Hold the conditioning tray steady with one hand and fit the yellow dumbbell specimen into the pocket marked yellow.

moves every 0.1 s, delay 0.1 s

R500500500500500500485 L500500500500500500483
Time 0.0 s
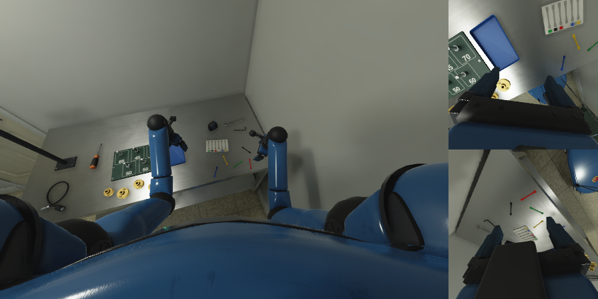C559 R546678354489597524465518408094e552649265 L435673359507599514592499462094e440643276

R496500501500495498500 L503500504500501500500
R490500502500486496469 L508501509501502500467
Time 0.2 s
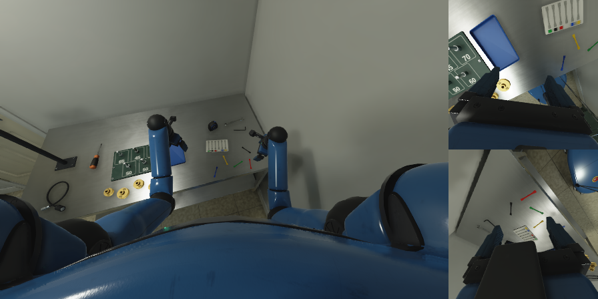C559 R546678354489597523466518408094e552649265 L435673359507599514592499462094e440643276

R483501504500476494500 L514502516501504499500
R477502506500467491465 L519503522501506499460
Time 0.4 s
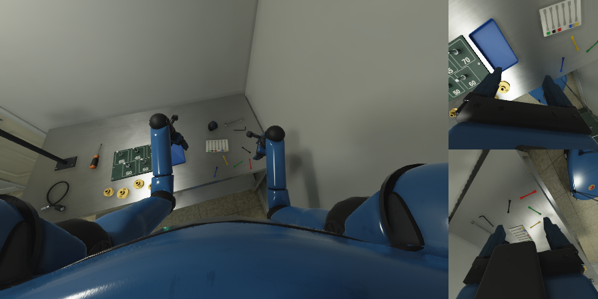C559 R543678355489597522480520404075e552648267 L437674362507599514592499460078e441643278

R472502507500460490500 L522503527501507499473
R469503507499456490478 L524504529502507499471
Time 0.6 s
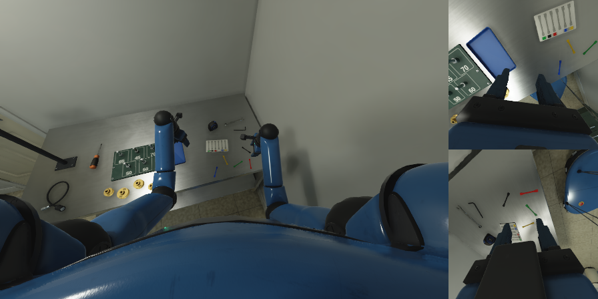C559 R537679357491598519509520402048e551648269 L442674367509599515589499455049e442641281

R468502508499455491500 L525504530502507498500
R468502507498454491487 L525503530502508498484
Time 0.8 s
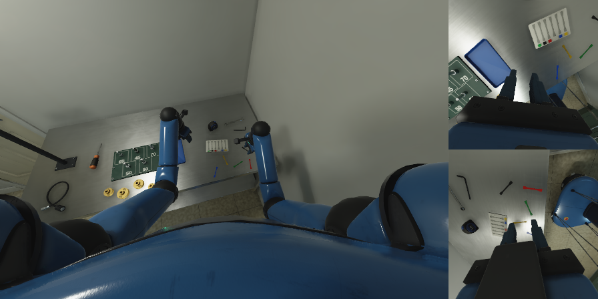C559 R530680358493599516543517411032e549647273 L447676374510598515587498450028e443639286

R468502507498453492500 L525503530502508499500
R468502507498453493500 L525503530502507499500
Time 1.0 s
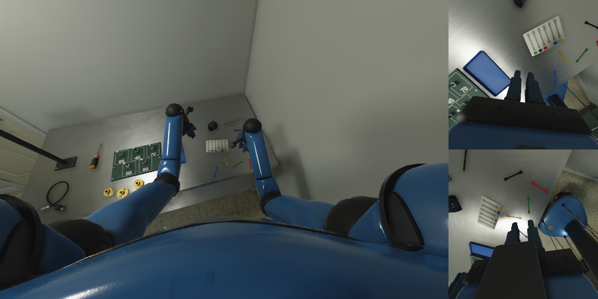C559 R523680360495599511572512432020e546645277 L453676380513598516583498445014e445635292

R468502507497454494500 L526503530503507498500
R468502508497454495500 L526504530503508498500
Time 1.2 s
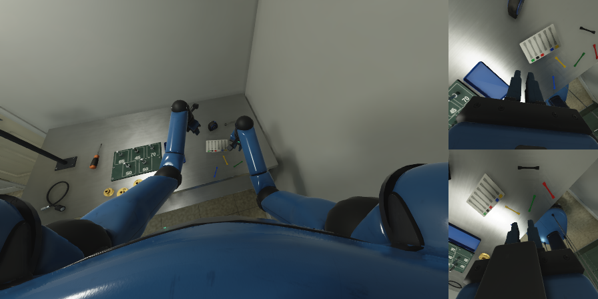C559 R516681361496600508592506462020e543644282 L459677387514598516580498440014e446631297

R471501507497456496500 L523503528503507499500
R474501506497461497500 L520502525502506499500
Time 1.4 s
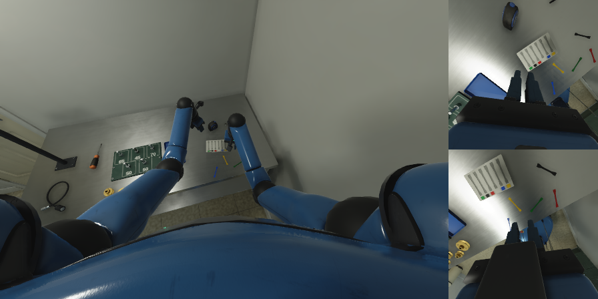C559 R509681363498600504600502496020e539641287 L464678394516597517577498436014e448627303

R479501504497469498500 L517502520502505499500
R485500503498478499500 L512501514502503500500
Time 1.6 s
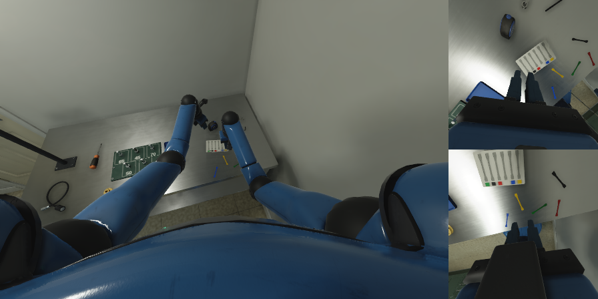C560 R503682364500600501597500524020e535639290 L469679399518597517574498432014e450621308

R492500501499487500500 L507500507501502500500
R497499500
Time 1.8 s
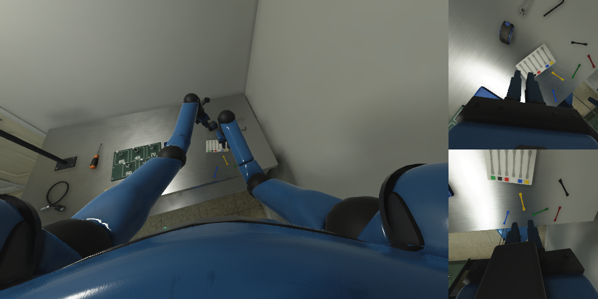C560 R501682365500600500593500538020e533637293 L471679402518597518572499431014e452617311

L500499500
hold
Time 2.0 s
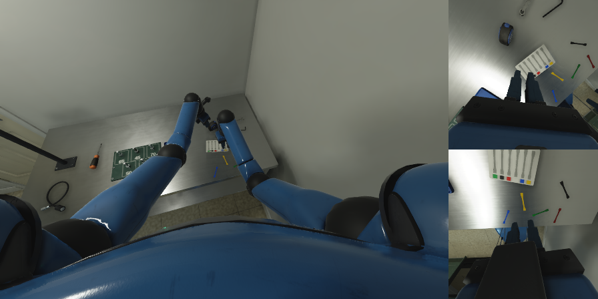C559 R500682365500600500592500540020e533637293 L471679402518597518572499430014e452616312

R500500500 L500500500
R500502500 L500502500
R500506500e500506500 L500506500e500507500
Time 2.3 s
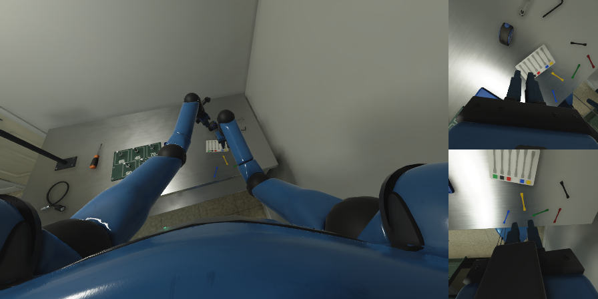C559 R500682365500600500592500540020e533637293 L471679402518597518572499431014e452616313

R500512500e500513500 L500511500e500514499
R500517500e500518500 L500517500e500519499
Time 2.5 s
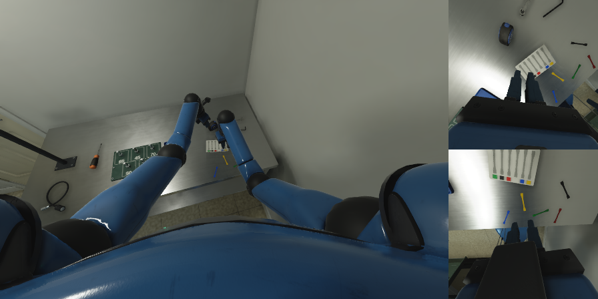C559 R500682365500600500592500539020e533637293 L471680402518597518572499431014e452616312

R500521500e500520500 L500521500e500520500
R500526500e500521499 L500526500e500520500
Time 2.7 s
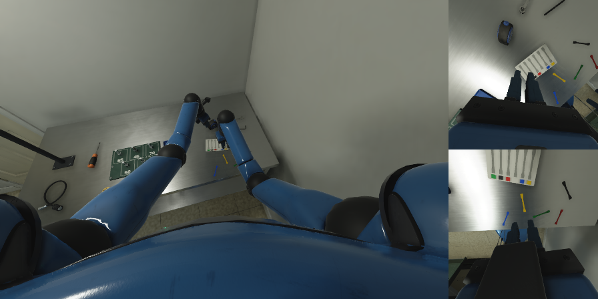C559 R500682365500600500592500539020e533637293 L471679402518597518572499431014e452616312

R500525500e500521499 L500525500e500520500
R500521499e500521500 L500521500e500521500
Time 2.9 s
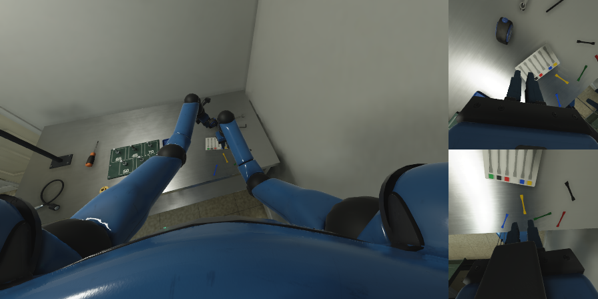C559 R500683365500600500592500539020e533637293 L471681402518597518572499431014e452616312

R500519499e500521500 L500519500e500522499
R500519499e500521500 L500519500e500522499
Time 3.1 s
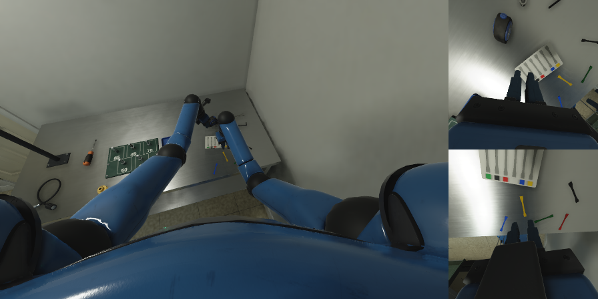C559 R500684365500600500592500539020e533637293 L471681402518597518572499431014e452616313

R500522500e500521500 L500522499e500521500
R500520500e500520500 L500520500e500521499
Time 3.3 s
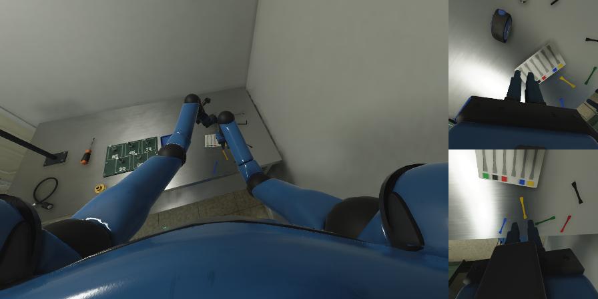C559 R500683365500600500592500539020e533637293 L471681402518597518572499431014e452616313

R500520500e500520500 L500521500e500521500
R500520500e500520500 L500521500e500521500
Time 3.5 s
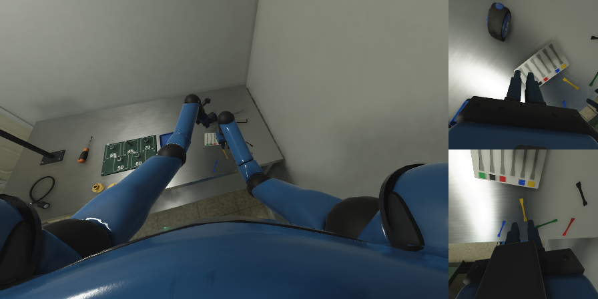C559 R500683365500600500592500539020e533637293 L471681402518597518572499431014e452616313

R500521499e500520500 L500520500e500521499
R500519499e500520500 L500518500e500521499
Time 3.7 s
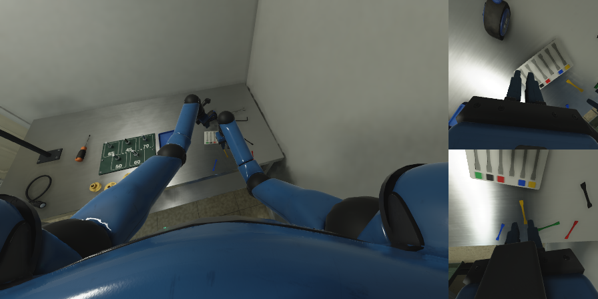C559 R500684365500600500592500539020e533637293 L471681402518597518572499431014e452616313

R500519500e500520500 L500519499e500521499
R500519500e500520501 L500520499e500521499
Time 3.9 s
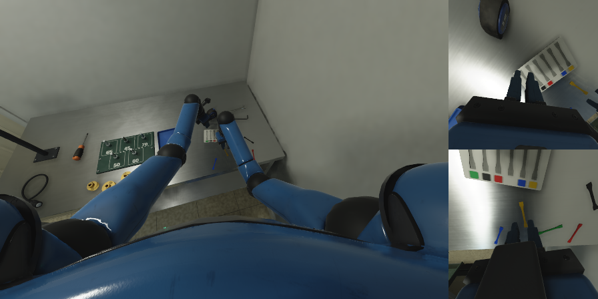C559 R500683365500600500592500539020e533637293 L471681402518597518572499431014e452616313

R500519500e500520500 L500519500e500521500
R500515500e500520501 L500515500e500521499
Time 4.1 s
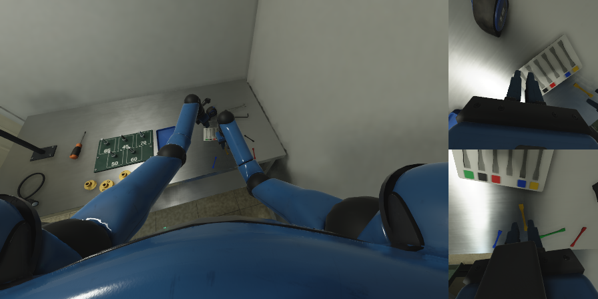C559 R500683365500600500592500539020e533637293 L471681402518597518572499431014e452616312

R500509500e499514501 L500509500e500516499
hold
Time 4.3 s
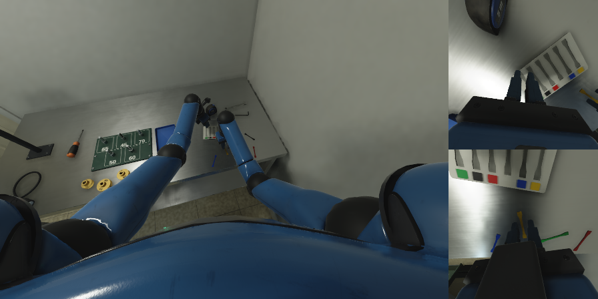C559 R500682365500600500592500539020e533637293 L471680402518597518572499431014e452616312

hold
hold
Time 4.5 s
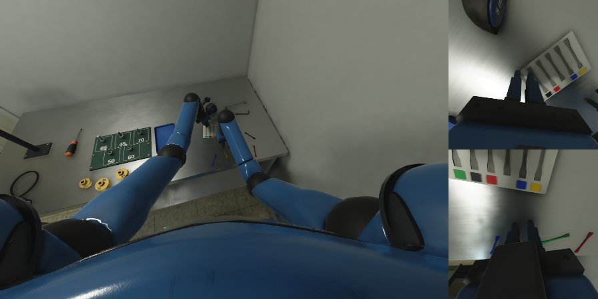C560 R500681365500600500592500539020e533637293 L471679402518597518572499431014e452616312

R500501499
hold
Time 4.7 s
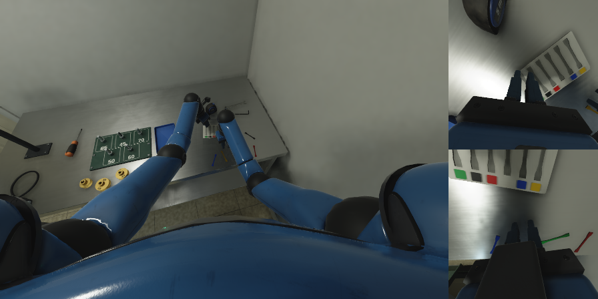C559 R500682365500600500592500539020e533637293 L471679402518597518572499431014e452616312

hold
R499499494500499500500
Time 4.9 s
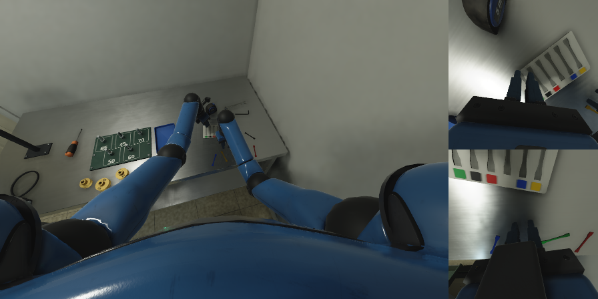C559 R500682365500600500592500539020e533637293 L471679402518597518572499431014e452616312

R499497487
R498497481500499500500
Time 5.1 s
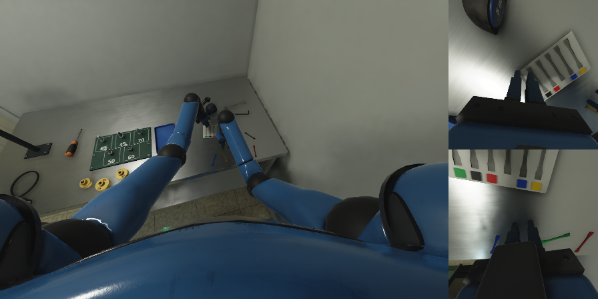C560 R500682364500600500592500540020e533637292 L471679402518597518572499431014e452616312

R497498477500499500500
R497500476500499500500
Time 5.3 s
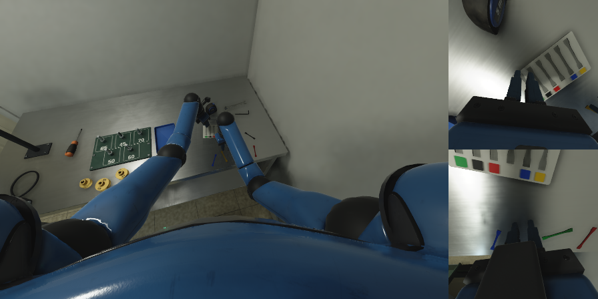C559 R500681360500600500591500541020e534639289 L471679402518597518572499431014e452616312

R497502478
R498503484499499500500
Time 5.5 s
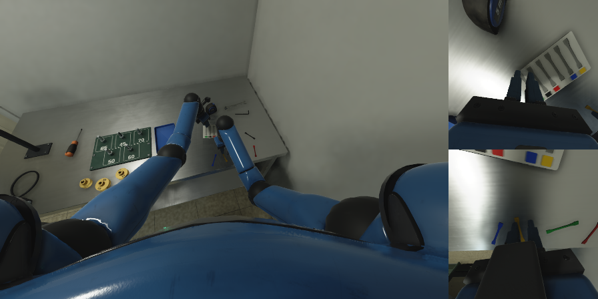C559 R499681355500600500591500541020e534641285 L471679402518597518572499431014e452616313

R498503490
R499503495
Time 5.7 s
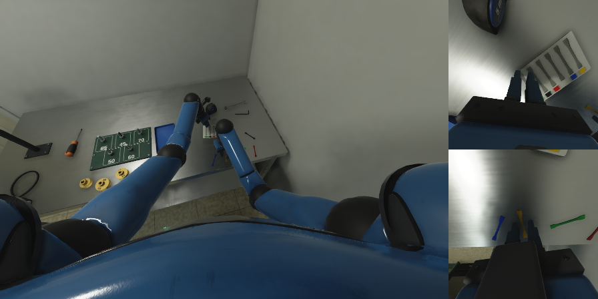C559 R499681351500600500591500542020e535642283 L471679402518597518572499431014e452616313

R500501499
hold
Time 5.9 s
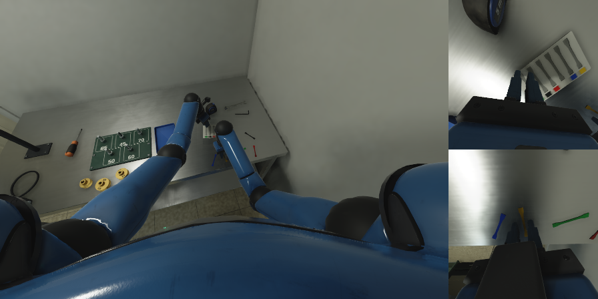C559 R498682350500600500591500542020e535643282 L471679402518597518572499431014e452616312

hold
R500502500 L501503500
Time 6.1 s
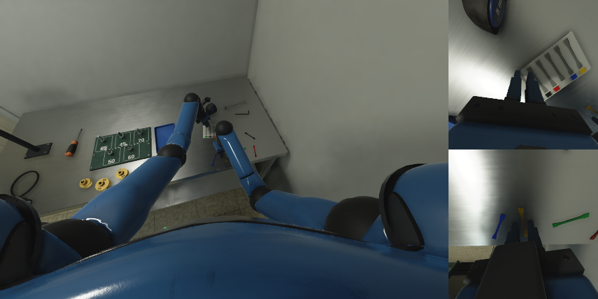C559 R498682350500600499591500542020e535643282 L471679402518597518572499431014e452616312

R500504500 L501506501
R500505500 L501507501
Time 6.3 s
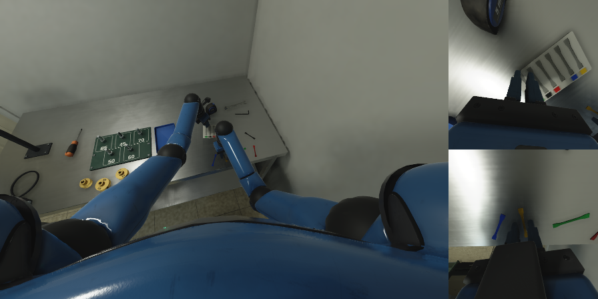C559 R498683350500600499591500542020e535643282 L471680402518597518572499431014e452616313

R500506500 L500507500501500500500
R501505500 L500507500
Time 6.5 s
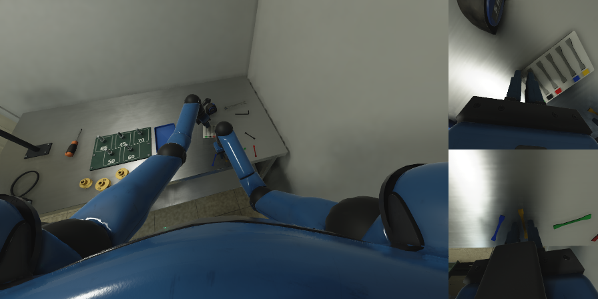C559 R498684350500600499591500542020e535643282 L471682403518597518572499431014e452615313

R501504500 L500506500
R500502500 L500505499
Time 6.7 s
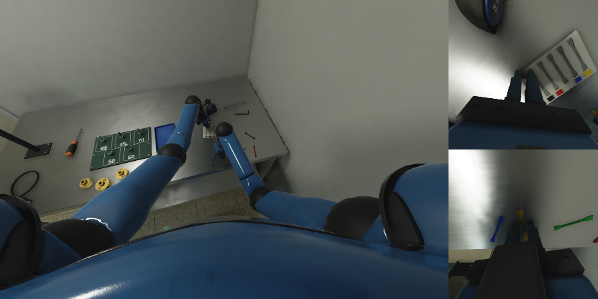C559 R498685350500600499591500542020e536643282 L471683403518596519572500431014e452616313

hold
hold
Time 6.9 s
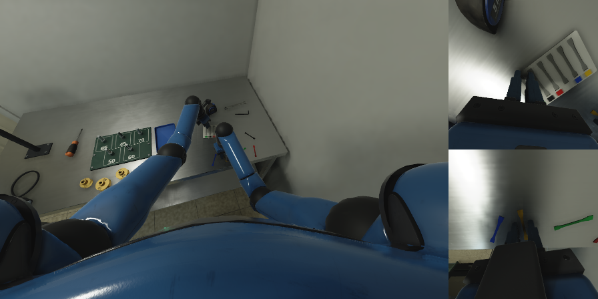C559 R498685350500600500591500542020e536643282 L471683403518596519572500431014e452616314

R500502500500500500480
hold
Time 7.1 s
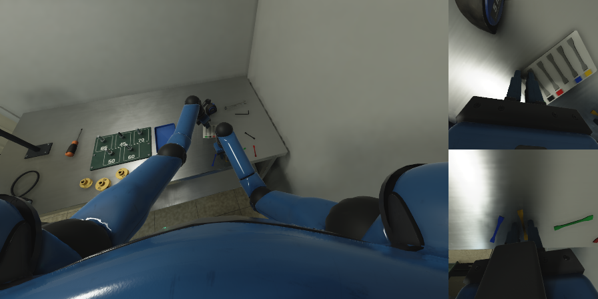C559 R498685350500600500591500542020e536643282 L471683403518596519572500431014e452616313

hold
hold
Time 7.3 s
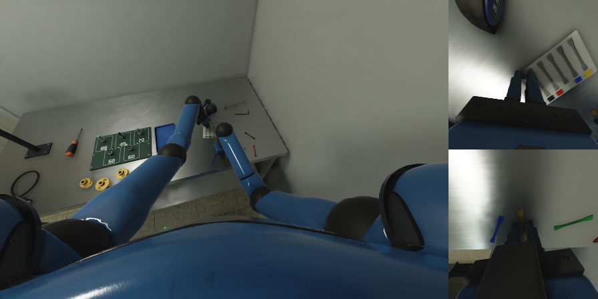C559 R498685350500600500591500542011e536643282 L471683403518596519572500431014e452616313

hold
hold
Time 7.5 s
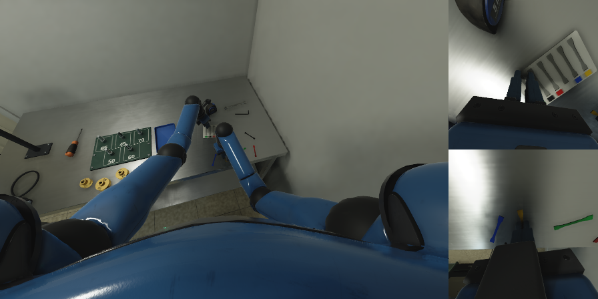C559 R498685350500600500591500542004e536643282 L471683403518596519572500431014e452616313

R499499501
R499494501
R500488503
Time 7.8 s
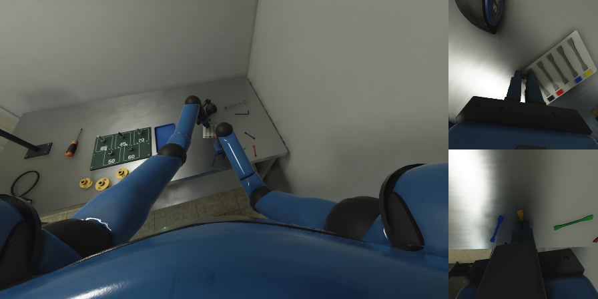C559 R498685350500600500591500542004e536643282 L471683403518596519572500431014e452616313

R500483506
R500486507
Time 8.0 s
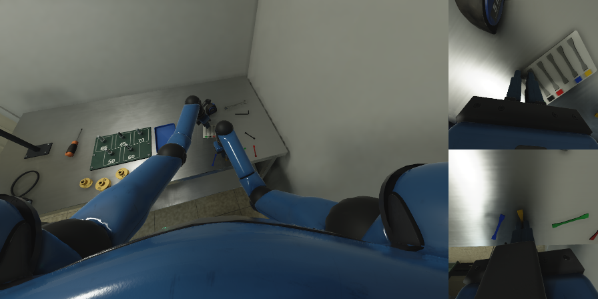C559 R498681351500600500591500542004e535643282 L471683403518596519572500431014e452616313

R500493504
hold
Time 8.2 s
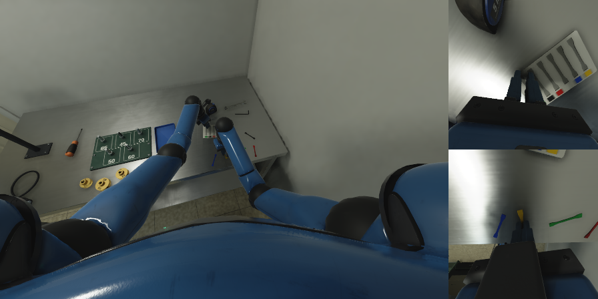C559 R498679352500600500591500542004e535642284 L471683403518596519572500431014e452616313

hold
hold
R501499511500502500500
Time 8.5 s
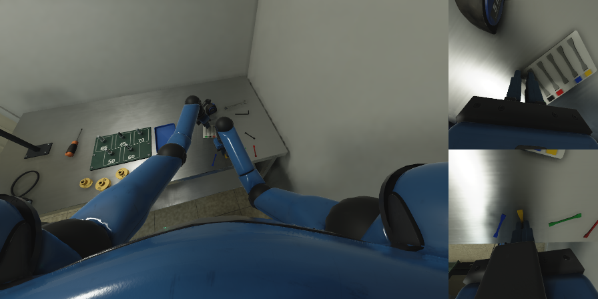C559 R498678352500600500591500542004e534642284 L471683403518596519572500431014e452616313

R501497524500505500500
R501495536500508500500
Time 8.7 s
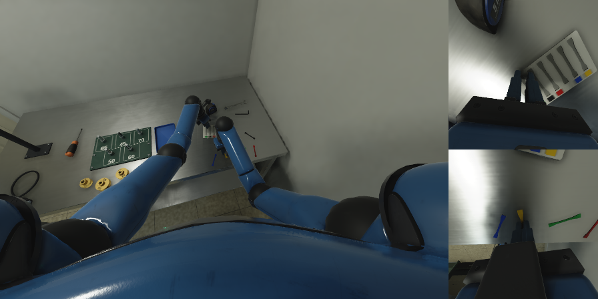C559 R499678354500600500591500541004e534641286 L471683403518596519572500431014e452616314

R502495545500510500500
R503495552500511500500
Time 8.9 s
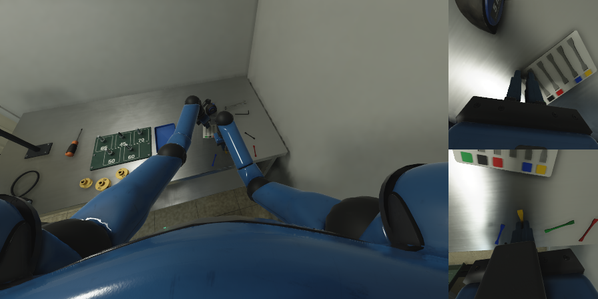C559 R499677362500600500594500535004e532638292 L471683403518596519572500431014e452616313

R503496555501512500500
R502500550501511500500
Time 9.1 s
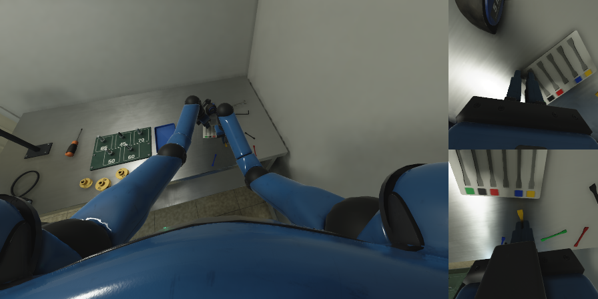C559 R499676373500600499596500527004e531632301 L471683403518596519572500431014e452616313

R502504544501510500500
R502508536501508500500
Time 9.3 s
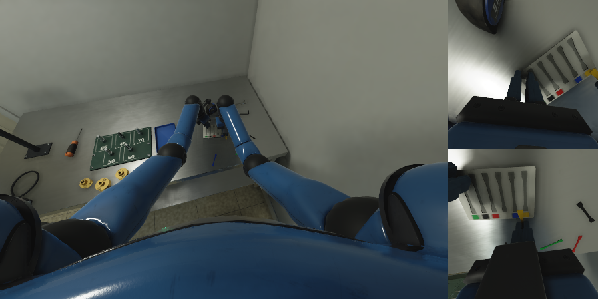C559 R500676384500600499598500519004e529624310 L471683403518596519572500431014e452616313

R501512527501507500500
R500513516501505501500
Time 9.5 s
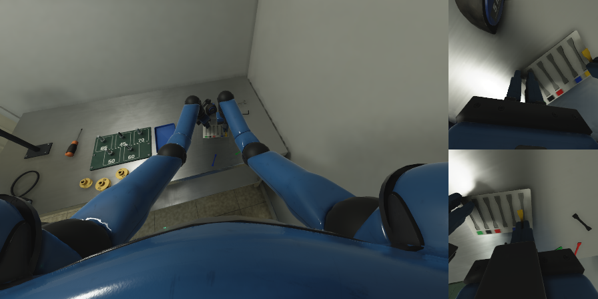C559 R500678392500600499599500512004e528616318 L471683403518596519572500431014e452616313

R500511507500503501500
R500507502
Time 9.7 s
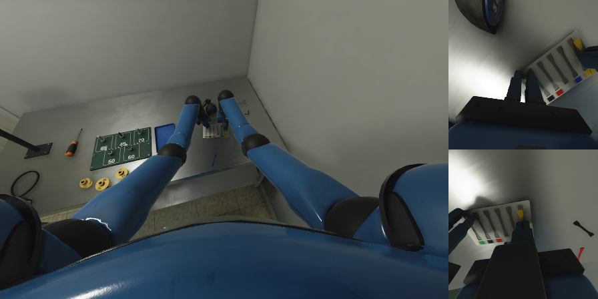C559 R500680396500600500600500508004e527611322 L471683403518596519572500431014e452616313

R500503501
hold
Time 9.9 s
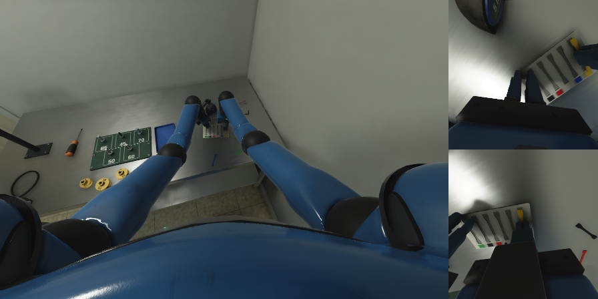C559 R500682396499600499600501507004e527609323 L471683403518596519572500431014e452616313

hold
R500502501
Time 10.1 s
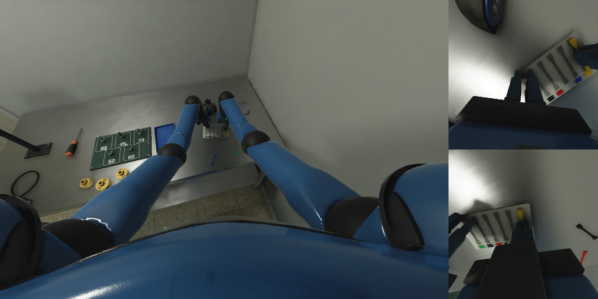C559 R500682396499600499600501507004e527609323 L471683403518596519572500431014e452616313

R500504501500501500500
R500504501
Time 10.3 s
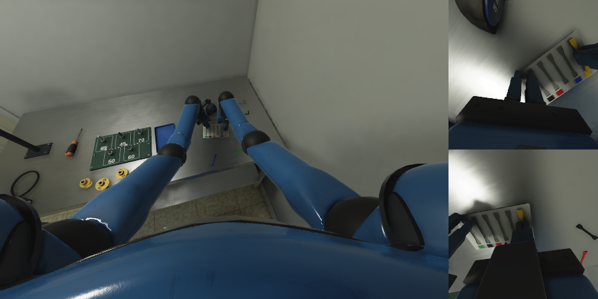C559 R500683396499600499600501507004e527609323 L471683403518596519572500431014e452616313

R499503501
hold
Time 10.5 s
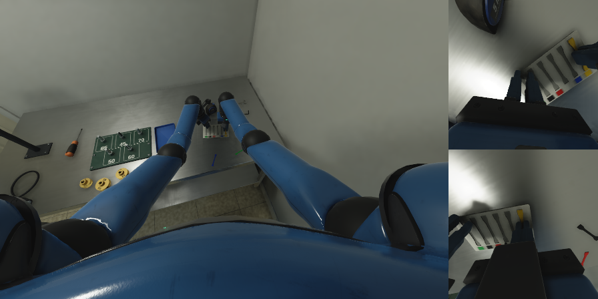C559 R501683396499600499600501506004e527608323 L471683403518596519572500431014e452616313

hold
hold
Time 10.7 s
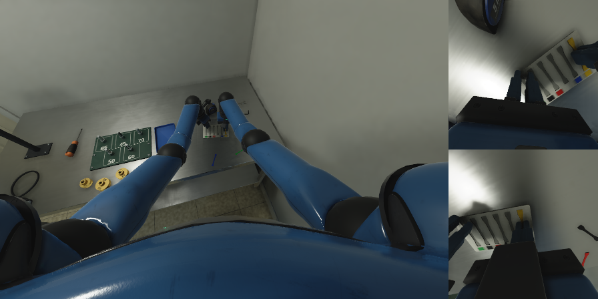C559 R500684397499600500600501506004e527608323 L471683403518596519572500431014e452616313

R499500500
hold
R500501501
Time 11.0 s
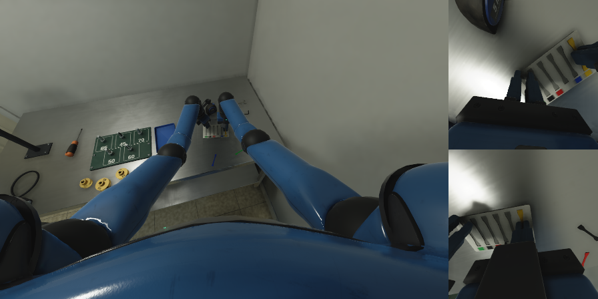C559 R500684396499600500600501506004e527608323 L471683403518596519572500431014e452616313

hold
hold
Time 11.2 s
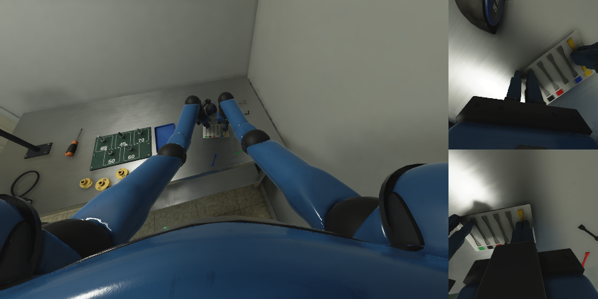C559 R500684396499600499600501506004e527608323 L471683403518596519572500431014e452616313

hold
R501500502500499500500
hold
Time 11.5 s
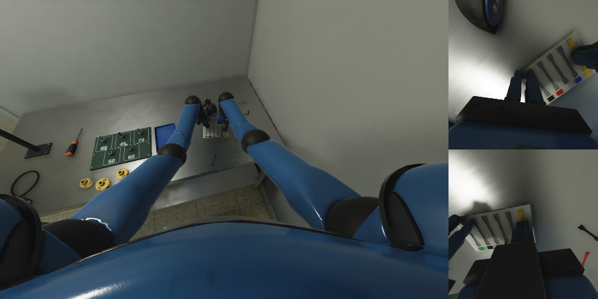C559 R500684397499600500600501506004e527608323 L471683403518596519572500431014e452616313

R500502501
hold
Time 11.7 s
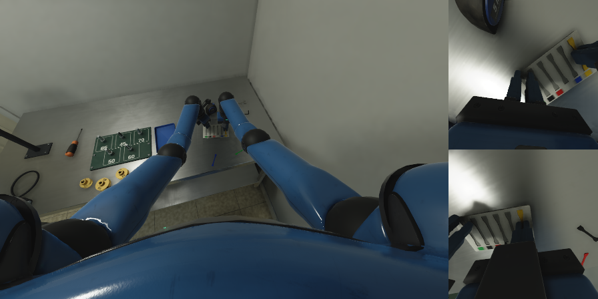C559 R501683397499600500600501507004e527608324 L471683403518596519572500431014e452616313

hold
R500500499
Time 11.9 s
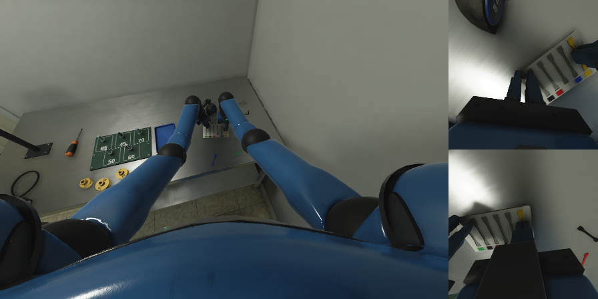C559 R500684397499600500600501507004e527608324 L471683403518596519572500431014e452616313

R500498499
hold
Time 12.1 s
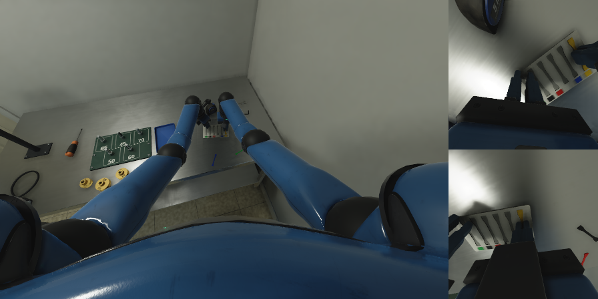C559 R501683396499600500600501507004e527608323 L471683403518596519572500431014e452616313

R499500501
R499502501
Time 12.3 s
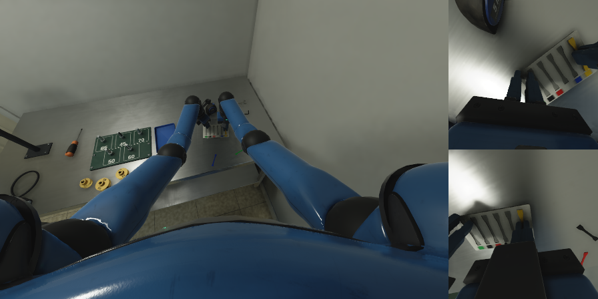C559 R500683397499600500600501507004e527609323 L471683403518596519572500431014e452616313

R500503501
hold
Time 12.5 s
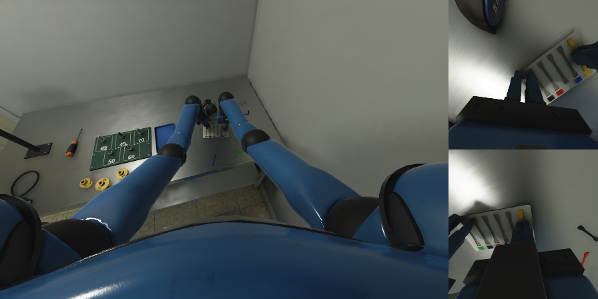C559 R500684397499600499600501507004e527608323 L471683403518596519572500431014e452616313

hold
R500501500500500499510
R500501500500500499506
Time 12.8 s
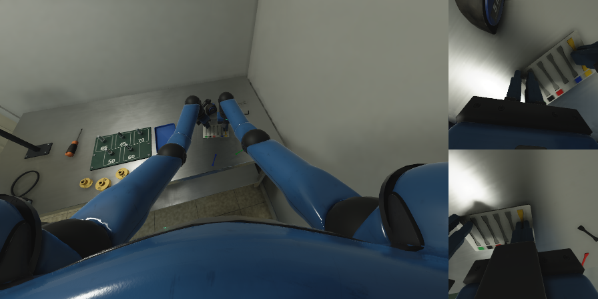C559 R500684397499600500600501507004e527608324 L471683403518596519572500431014e452616313

R500501501500500500500
hold
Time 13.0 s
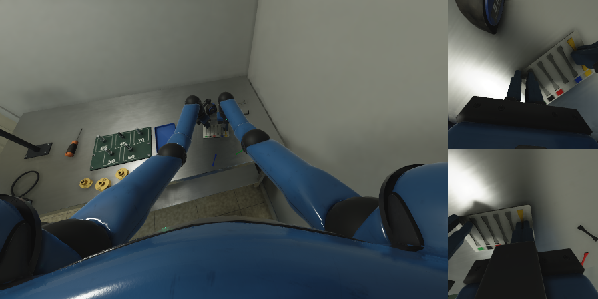C559 R500684397500600500600500507004e526608323 L471683403518596519572500431014e452616313

hold
hold
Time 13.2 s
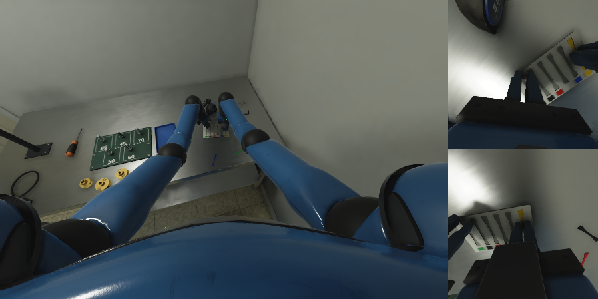C559 R500684397500600500600500507009e526608323 L471683403518596519572500431014e452616313

R500501500
hold
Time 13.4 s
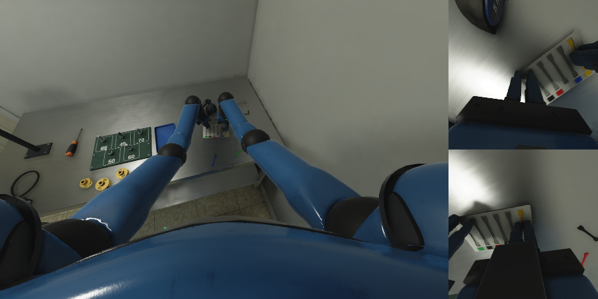C559 R500684397500600500600500507009e527608323 L471683403518596519572500431014e452616313

hold
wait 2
R500495501502500501500
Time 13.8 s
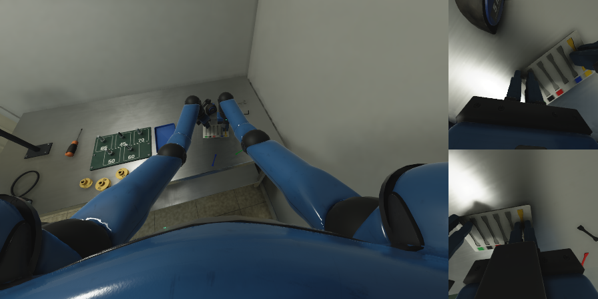C559 R500684397500600500600500507009e527608323 L471683403518596519572500431014e452616313

R500489502505500502519 L500504499
R502480502508500503500 L500500499500500500500
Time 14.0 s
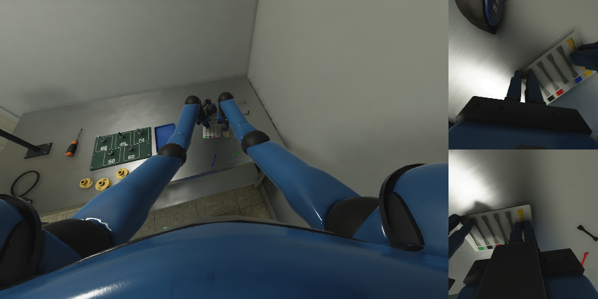C559 R500683397499600501600501507009e527610322 L471683403518596519572500431014e452616313

R504472501510500504540 L500493500502500500518
R507466499513500505540 L498482499504500499500
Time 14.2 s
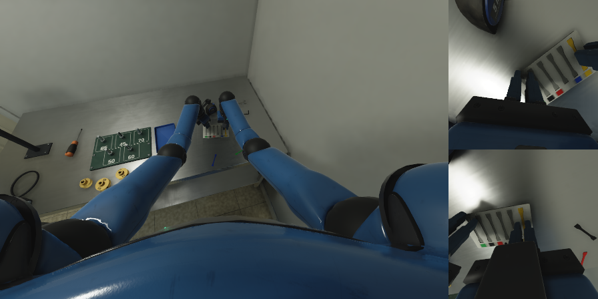C559 R501678397497600507600502507010e529616317 L471683403518596519572500431014e452616313

R511463497515500505540 L496472498505500499540
R514465495515500505540 L493466497507500499540
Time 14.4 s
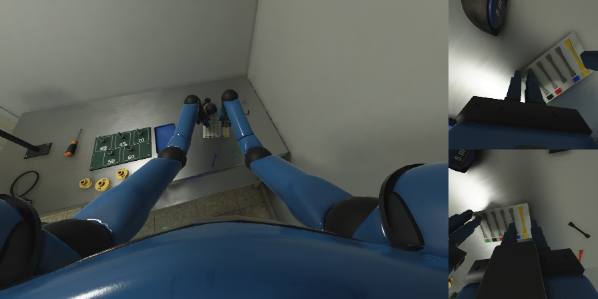C560 R502671397493598517600506508039e532623311 L471679402519596522572502431014e452619310

R515469494514500504540 L489462496508500499540
R514477495510500503500 L486464495507500499540
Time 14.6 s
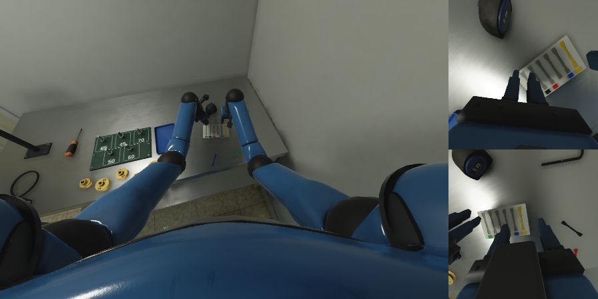C559 R505663396489595528599509508068e535629306 L469672402519594527572505431027e451622307

R510485497507500503500 L484470495506500499540
R505492499504500502500 L486478496505500499540
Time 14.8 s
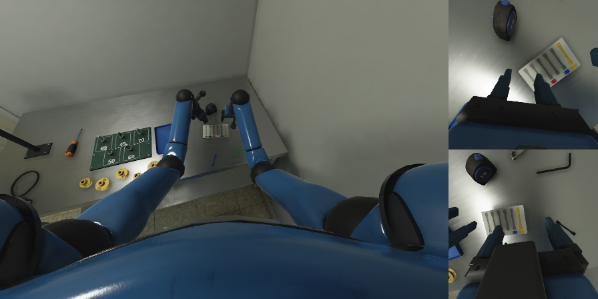C559 R508658395487592536599510509094e537632302 L466663401520592533572509431054e449626304

L490485496504500499500
L495492498
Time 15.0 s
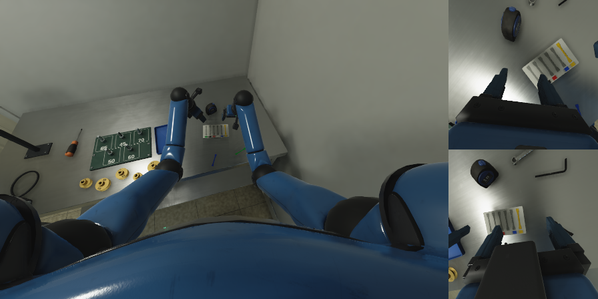C559 R510656394485591539599512510094e538634300 L463658400521591536572511432071e447627302

hold
L500500500
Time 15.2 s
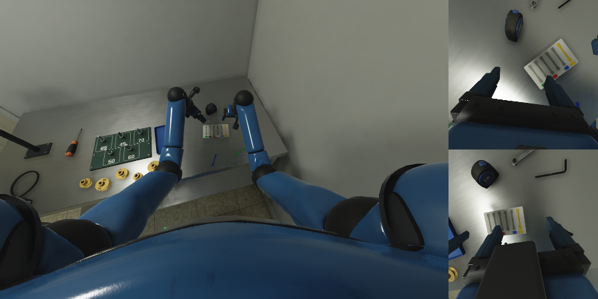C559 R510656394485591539599512510094e538634300 L462656399521590538572512432094e447628301

hold
hold
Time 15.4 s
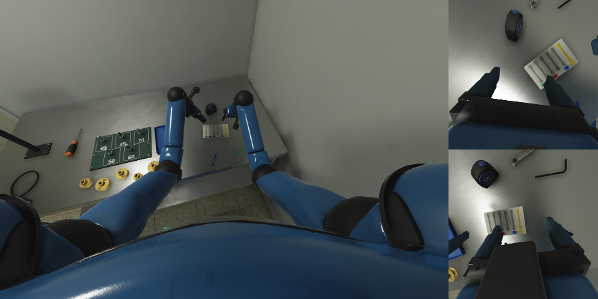C559 R510656394485591539599512510094e538634300 L462656399521590538572512432094e447628301

R500500500
hold
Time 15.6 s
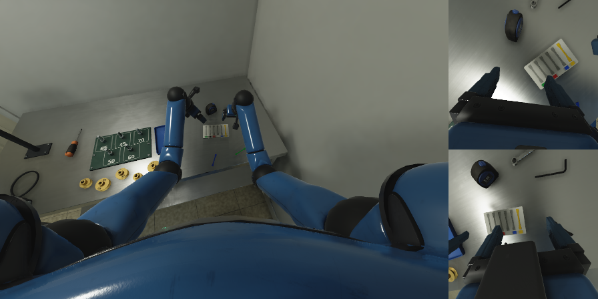C559 R510656394485591539599512510094e538634300 L462656399521590538572512432094e447628301

hold
hold
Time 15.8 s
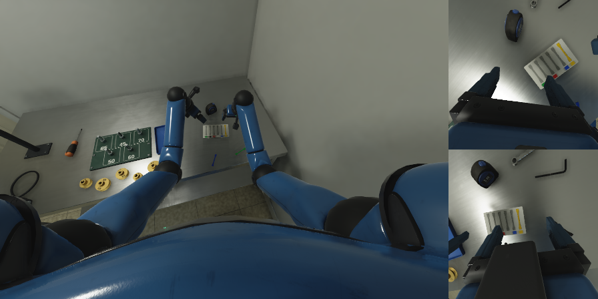C559 R510656394485591539599512510094e538634300 L462656399521590538572512432094e447628301

hold
hold
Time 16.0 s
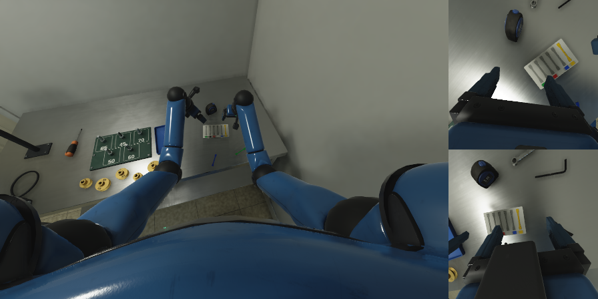C559 R510656394485591539599512510094e538634300 L462656399521590538572512432094e447628301

hold
hold
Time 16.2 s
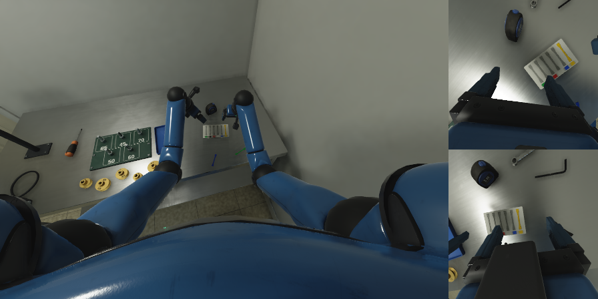C559 R510656394485591539599512510094e538634300 L462656399521590538572512432094e447628301

done
